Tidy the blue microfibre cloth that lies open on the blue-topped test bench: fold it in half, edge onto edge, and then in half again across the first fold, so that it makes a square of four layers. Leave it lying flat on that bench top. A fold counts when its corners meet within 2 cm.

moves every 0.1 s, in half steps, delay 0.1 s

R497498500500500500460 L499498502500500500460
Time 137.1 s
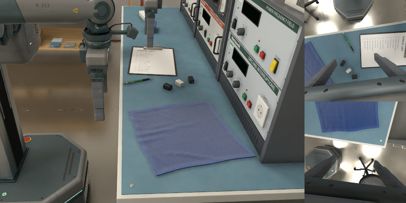C534 R471620418500600500508500400128e393546384 L503618536500600501492499600128e470570613

R503500500500504500460 L496502495499494502460e499494494
R510506497500512500460 L496506482497486500460e499482484
R519512491500520500460 L493512465495474504460e499484477
R527518487500528500460 L491518451492462504460
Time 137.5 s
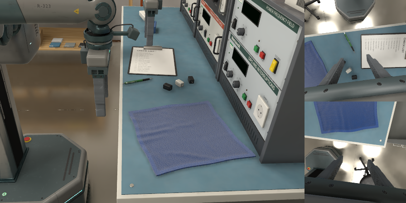C534 R473621417500600500503500400054e394546385 L503619534499600500486500599048e469568611

R534522483500534500474 L489522440491456506480
R537524482498536499500 L487524436491452506500
R540524482498538499500 L488524435491452506500
R540522482498538499500 L486526433491450506500
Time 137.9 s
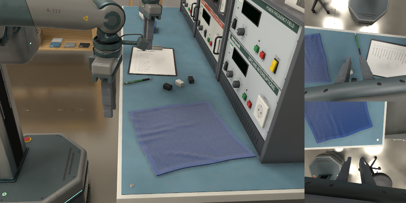C534 R479625414499600500483500401028e399544387 L501623524497600495461504592028e470569605

R540522482498538499500 L487524432489452505500
R541522480501536498500 L487524429489452505500
R542522479500536497500 L488522427488452506500
R544520480501536498500 L487522426490450507500
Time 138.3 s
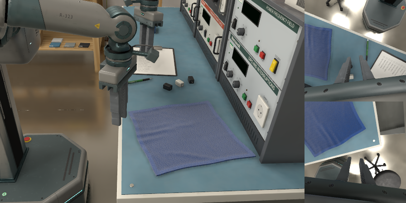C534 R486629411500600500463500407028e406542389 L499628512496599488438507578028e471572599

R544518480498538499500 L486520423490450507500
R544516480498538499500 L488518425491450506500
R544516480498538499500 L486518423491452506500
R544516480500536500500 L487518426491452506500
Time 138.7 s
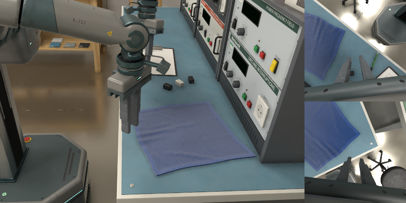C534 R493633407499600500444500417028e413541393 L498631500497598482418507557028e471575592

R545516478501536498500 L485518425489452505500
R542518479501536498500 L487518426489452505500
R541520480498538499500 L488520427489452505500
R541522480498538499500 L487522429491452506500
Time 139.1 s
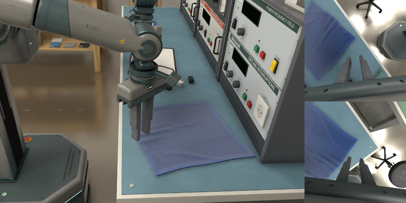C534 R501636404499600501428500430028e420542396 L496635488499597477406507533028e471577585

R540524482498538499500 L487526432491452506500
R538528481498536499500 L488530435491450506500
R536532484498536499500 L488534437489450505500
R533538485498536499500 L489540440488450506500
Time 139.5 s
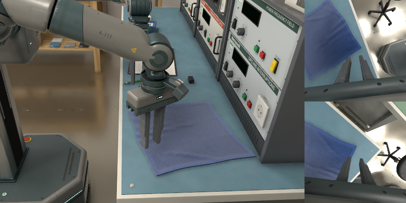C534 R508641400499600500415499447028e427544399 L494640476503596472400505505028e470579577

R529550487501536498500 L490550449489454505500
R527564487500534497500 L491566454491456506500e495550467
R520572490501530498500 L491572464492462504500e496556475
R516570492498524499500 L494572471493470503500
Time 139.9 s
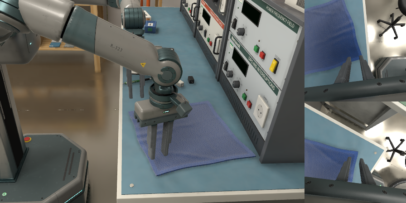C534 R512651398500600500407500464028e434549401 L493650468508595469402501480028e469586573

R510552497500516500500 L496552482496480502500
R504528501 L496530492
hold
R499500502 L497500500498498499500
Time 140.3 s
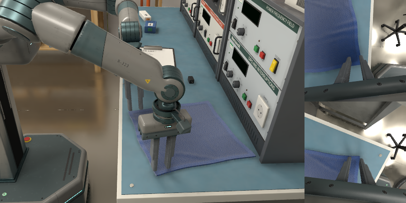C534 R514658397499600500404499471028e437552402 L493656466510594468404500471028e469590571

hold
hold
hold
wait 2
R496494502 L495496504
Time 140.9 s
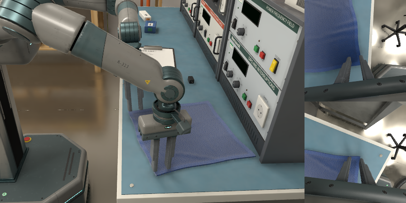C534 R514658397499600500404500471028e437553402 L493657466510594468404500471028e469590571

R495492504
L496496505
L498496503
hold
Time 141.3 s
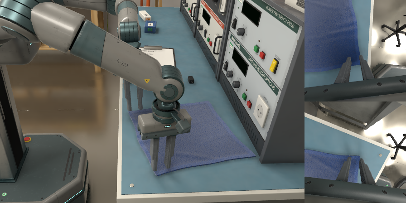C534 R514657397499600500404500471028e437552402 L493656466510594468404500471028e469590572

hold
R503510502 L502510501
R508520503 L506520499
R508528503 L506528499
R503528502 L503528500
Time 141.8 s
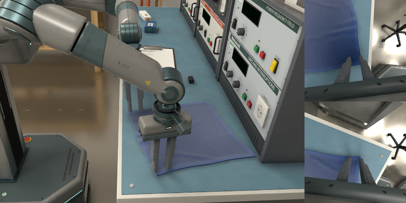C534 R515660398499600500404500471028e438554403 L494659466510594468404500471028e469592571

R499520502498500499500 L499522502
R496514502 L497514500
hold
hold
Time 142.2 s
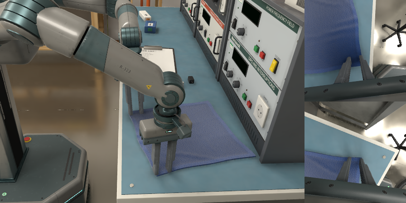C534 R515662398500600500404500471028e439555403 L494661466511594467404500471028e469593571

R497510500
hold
hold
R497508500
R497506500
R497504500
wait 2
R497506500500500500490 L499508502500500500490
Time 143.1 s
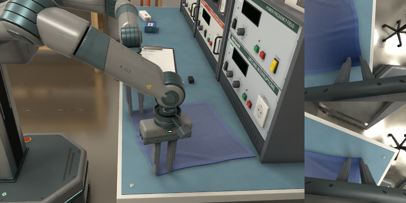C534 R515662398500600500404500471028e439555403 L494661466510594467404500471028e468593571

R497506500500500500490 L499508502500500500490
R497504500500500500490 L499508502500500500491
R496504502500500500491 L499508502502500501491
R494506501500500500492 L499508502502500501492
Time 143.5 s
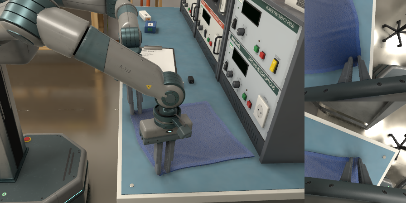C534 R515662398500600500404500471008e439555403 L494661466511594467404501471009e468593571

R496506499500500500495 L497508500502500501495
hold
hold
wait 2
R485486497 L487488498500500500490
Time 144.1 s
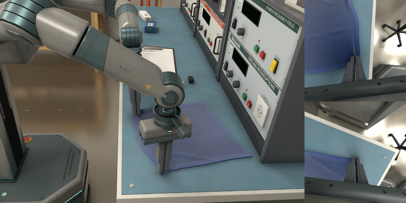C534 R515662398501600500404501470004e439555402 L494661466510594468404500470004e468593570

R472464495499500502500e480476493 L475466494
R449438488e454460482 L451438487
R430416484e431450473 L430414481
R406408477e406452459 L406408477
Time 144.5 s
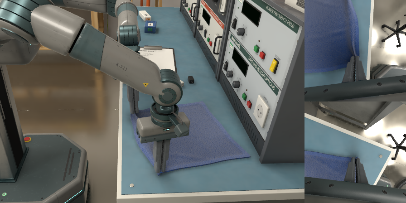C534 R511657396500600500404500471004e432549399 L490656464510594467405500470003e468588570

R397412472e394460456 L395410471
R416416476e410468467 L416416476
R454422489500500500500e446474486 L457422488
R520438510501500498500e511484515 L525438510
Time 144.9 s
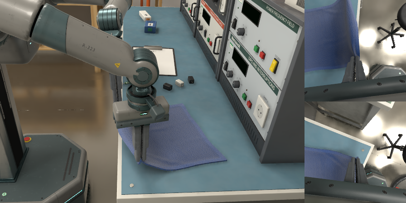C534 R497642392501600500404501470004e415543393 L475641459511594468405501470003e467578567

R581460528501500496500e566496538 L582462530
R620482539502500494500e602508554 L620484539
R630498542501500491500e611520558 L630500542
R616508537503500490500e599528551 L616508537
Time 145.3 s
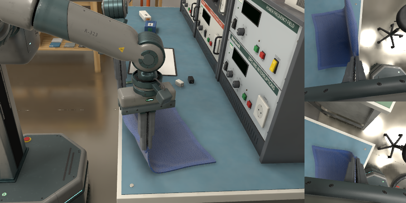C534 R509636396502600501404502471004e428542401 L487636463510594468404500470003e467578570

R595512532503500490500 L594510531
R561508522 L559508520
hold
hold
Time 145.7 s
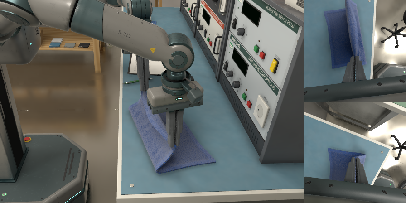C534 R523638400506600502405506471004e436545406 L502637467510594468404500471003e468580570

hold
hold
hold
hold
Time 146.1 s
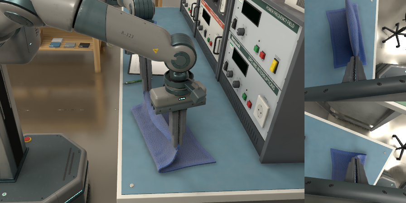C534 R524638401507600502405507471004e437546406 L503637468510594468405500470003e468580571

hold
R517502507501498496500 L510504507
R538510512502498494500 L523510512500498500500
R560526519503496492500 L542526520500496500500
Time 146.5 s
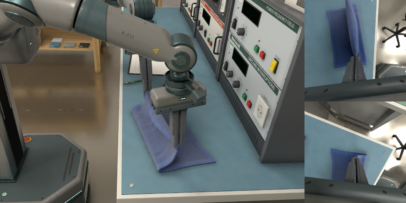C534 R524638401507600502405508470004e437546406 L503638468510594468404500470003e468580571

R572542523503494490500 L556542525500494500500
R571556524503494490500 L562560527500494500500
R564564524503494490500 L560570526500494500500
R552564520501496491500 L551570522
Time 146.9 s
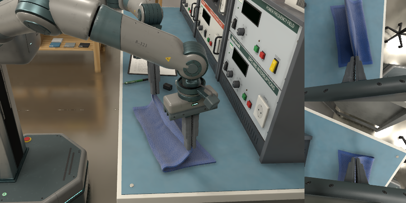C534 R537646404512599505406513468004e448554411 L513645472510594468405500468003e468586570

R542560518501496491500 L542562518500496497500
R531548515 L528550515500496497500
R522538511502498494500 L519540511
L509524509
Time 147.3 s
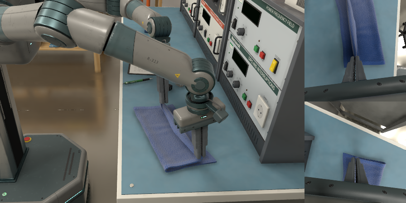C534 R544656407515599506407516466004e453561413 L520655474512594468406500466003e468592570

R505510504
R500500503
hold
hold
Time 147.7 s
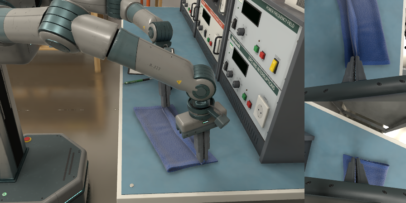C534 R545658407516598507408518466004e453563413 L521658475512594468406500465003e468593570

R499496502498500499540 L498498503502500501540
R497496500498500499540 L497498500502500501540
R497496500498500499540 L497496500500500500540
R496498502500500500540 L497496500500500500540
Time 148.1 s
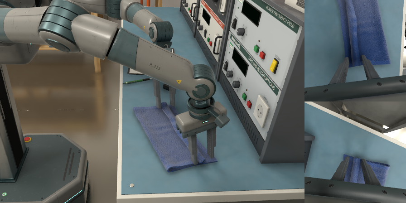C534 R545658407517598506408518466052e453562413 L521658475512594468406500465043e468593569

L498496503500500500540
L498498503500500500540
L496498502500500500540
L496498502500500500535
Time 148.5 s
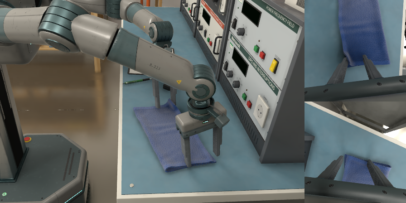C534 R545658407516598506408518466082e453563413 L521658475512594468406500465082e468593569

hold
hold
R502496504 L502496504
R510494507 L510496507
R519492511e532508535 L522492511
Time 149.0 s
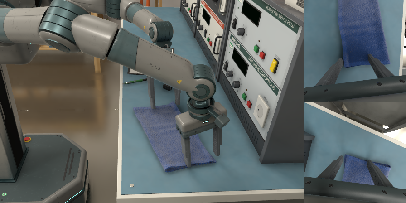C534 R545658408516598506408518466082e453563413 L521658475512594469406500465086e468593569

R531488515500498500500e551502566 L533488516
R536478516497492500500e562492589 L537478517
R534462515497484500500e556494590 L533466516
R526452516496474499500e542498565 L522458514
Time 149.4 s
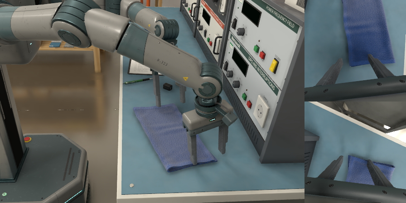C534 R551656410515599506409517463082e461561425 L527655477511594468406500465086e467592567

R512454518496464499500 L509454514
R497464528494458501500 L500456520
R481474540495454504500e492494497 L491462530
R466478557495452504500e481480482 L482468542
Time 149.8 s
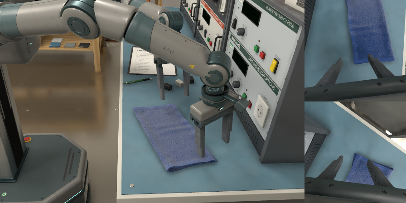C534 R552650413514599507419515444082e463558429 L528649479512594469406500466086e468588569

R454480571495450504500e468472469 L474470553
R444480578494450501500e464466464 L465472559
R437484588494450501500e462472463 L459474564
R433486593494450501500e465480463 L457476567
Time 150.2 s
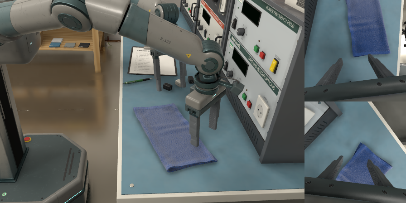C534 R545647425510599507437512423082e456552423 L524644488512594469406501465086e471585582

R431490596495450504500e473484473 L455474569
R432492594495450504500e479478488 L455474569
R433496593495450504500 L457472567
R436498589495450504500 L459472564
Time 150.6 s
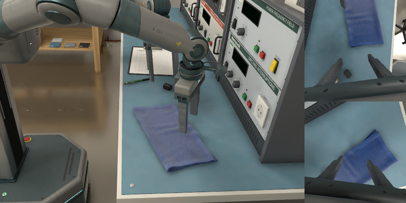C534 R534646440507600506461508408082e451547419 L517640499512594468406501465086e472583597

R440500587495450504500 L461472561
R443504582495452504500 L464472558
R447506577495452504500 L466470557
R449508574495452504500e509500511 L469470554500500500500
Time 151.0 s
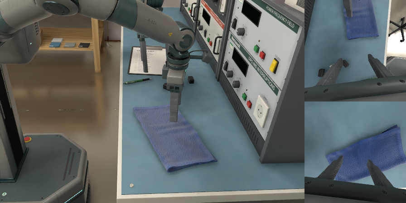C534 R525647453504600504488505401082e450543421 L511636508512594468406500465086e472580609

R450510573496450502500e510514503 L471470553
R454512571496450502500e514516505 L471472551
R454516568495450504500 L473472552
R460516562495454504500 L473474547
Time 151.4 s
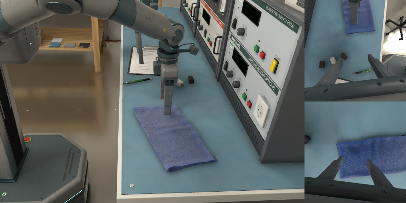C534 R518649463502600502512502401082e451543422 L508632515512594468406501465086e471578616

R465514556496460502500 L478476541
R472512542499470502500 L483482530
hold
L494494508
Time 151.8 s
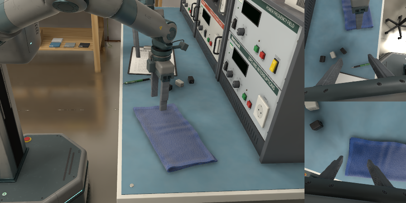C534 R513652472500600501534500406082e453543425 L504629522512594468406500465086e469576623

hold
hold
hold
R499510502498500499460
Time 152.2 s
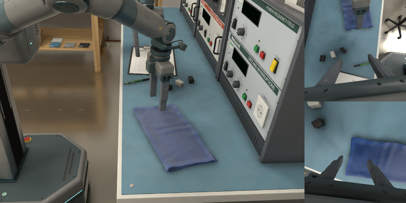C534 R513652472500600501535501406082e453544425 L504629522512594468406500465086e469576623

R502522501498500499460
R503534500500500500468
R504538498500500500500
R503536500
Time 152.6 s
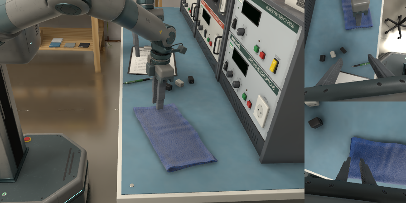C534 R513657472500600501535501406030e455546426 L504629522512594468406500465086e469576623

R500532500
R499522502
R499514502
hold
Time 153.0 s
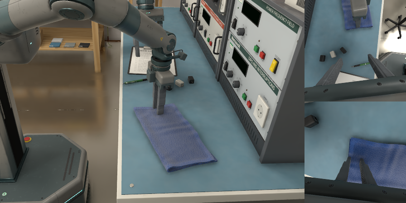C534 R514661472500600500535500406030e457548426 L504629522512594468406500465086e469576623

hold
hold
R497506500500500500490
R497506500500500500490
R497506500500500500490
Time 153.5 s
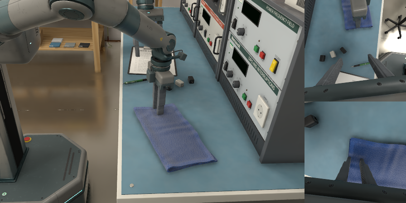C534 R514661472500600500535500406028e457548426 L504629522512594468406500465086e469576623

R497506500499500502490
R497506500499500502491
R497506500499500502494
R497506500500500500494
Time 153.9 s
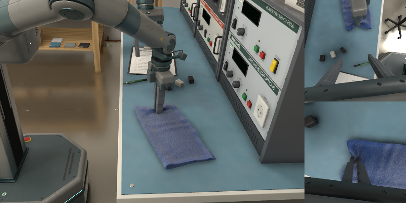C534 R514661472500600500535500406012e457548426 L504629522512594468406500465086e469576623

hold
hold
hold
R498488496
R500466490
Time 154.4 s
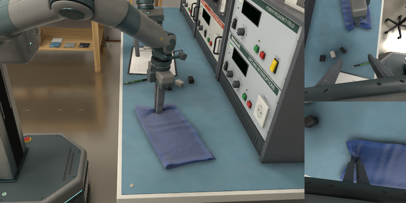C534 R514661472500600500535500406008e457548426 L504629522512594468406500465086e469576623

R505438479
R511414468
R516404450
R522408432
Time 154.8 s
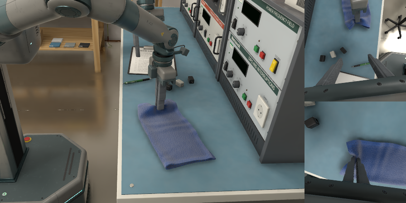C534 R515652468500600500535500406008e452544423 L504629522512594468406500465086e469576623

R530422413
R534436401
R536454395
R535468397
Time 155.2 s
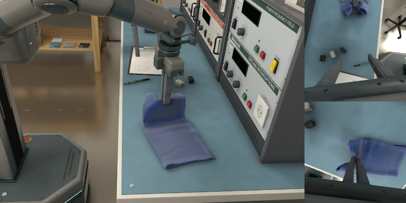C534 R520640454500600501535501406008e447544417 L504629522512594468406500465086e469576623

R532480407
R527490421
R519494447
hold
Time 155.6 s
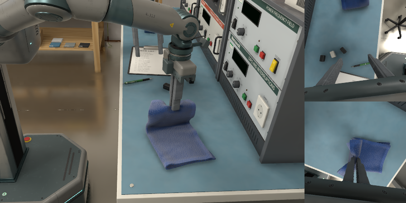C534 R526637439500600501535501406008e447547414 L504629522512594468406500465086e469576623

hold
hold
hold
hold
hold
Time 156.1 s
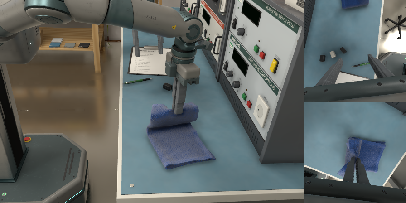C534 R527637437500600500535500406008e447547414 L504629522512594468406500465086e469576624

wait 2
R503504485500502500500
R512510467
R519524442
R526538430500502500500
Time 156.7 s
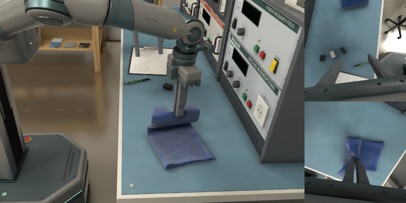C534 R528638434500600500535500406008e447548414 L504629522512594468406500465086e469576623

R524554426
R522562432
R516566447498502499500
R512562459
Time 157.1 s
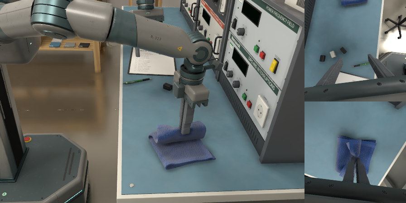C534 R532648421499600501534501406008e450557412 L504629522512594468406500465086e469576624

R508552471
R505538479
R502522487
hold
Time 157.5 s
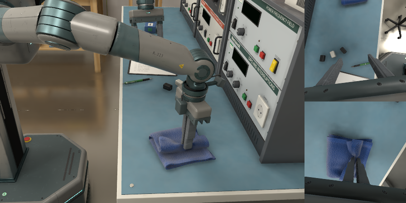C534 R534656417500600500533500406008e452562412 L504629522512594468406500465086e469576624

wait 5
R499498502
hold
hold
hold
R497498500500502500540
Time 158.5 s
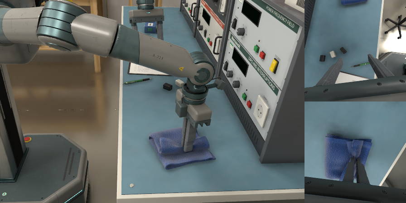C534 R534656416500600500533500406008e452562412 L504629522512594468406500465086e469576624

R497498500500502500540
R497498500500500500540
R496498502500500500540
R498498503500500500540
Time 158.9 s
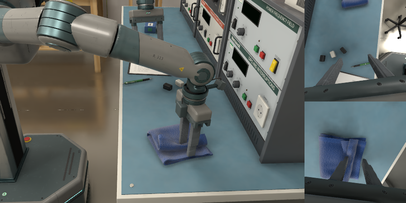C534 R534656416500600500533500406062e452563412 L504629522512594468406500465086e469576624

R498498503500500500513
R499498502
R499498494
R503498485
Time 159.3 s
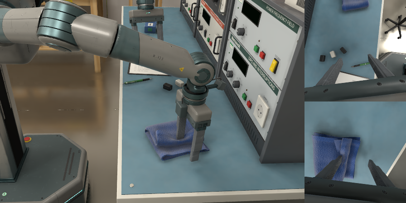C534 R534656416500600500533501406090e452563412 L504629522512594468406500465086e469576624

R508500469
R512500457e520512520
R516496447e530504534
R517488446e534498542
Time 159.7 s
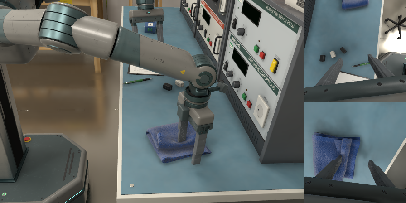C534 R536657411499600501533501406090e454564414 L504629522512594468406500465086e469576624

R517466453e525494538
R513440465
R506410477
R503388490
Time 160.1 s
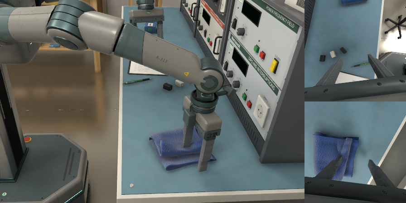C534 R539651404500600501533501406090e457561418 L504629522512594468406500465086e469576624

R498386496
R497396500
R496430502
hold
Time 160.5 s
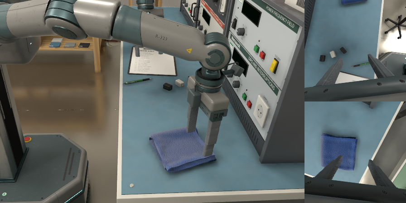C534 R539634402500600501533501406090e455555419 L504629522512594468406500465086e469576624

R496486502
hold
hold
hold
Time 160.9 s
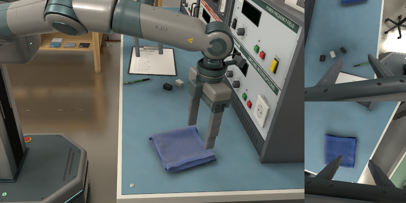C534 R539632402500600500533501406090e455555420 L504629522512594468406500465086e469576624

hold
hold
R496496505
hold
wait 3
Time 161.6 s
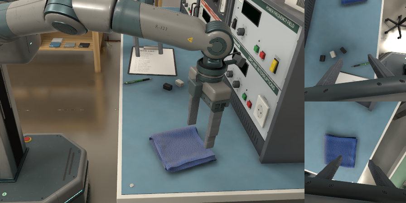C534 R539631403500600500533500406090e455554420 L504629522512594468406500465086e469576624

hold
hold
hold
hold
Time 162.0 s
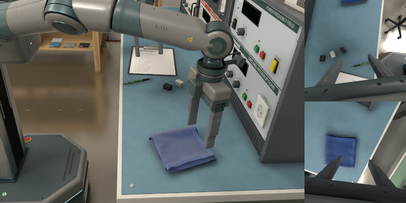C534 R539631403500600500533500406090e455554420 L504629522512594468406500465086e469576624

hold
hold
hold
hold
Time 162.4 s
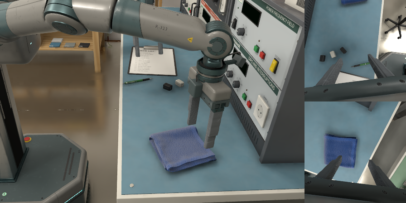C534 R539631403500600500533500406090e455554420 L504629522512594468406500465086e469576624

done
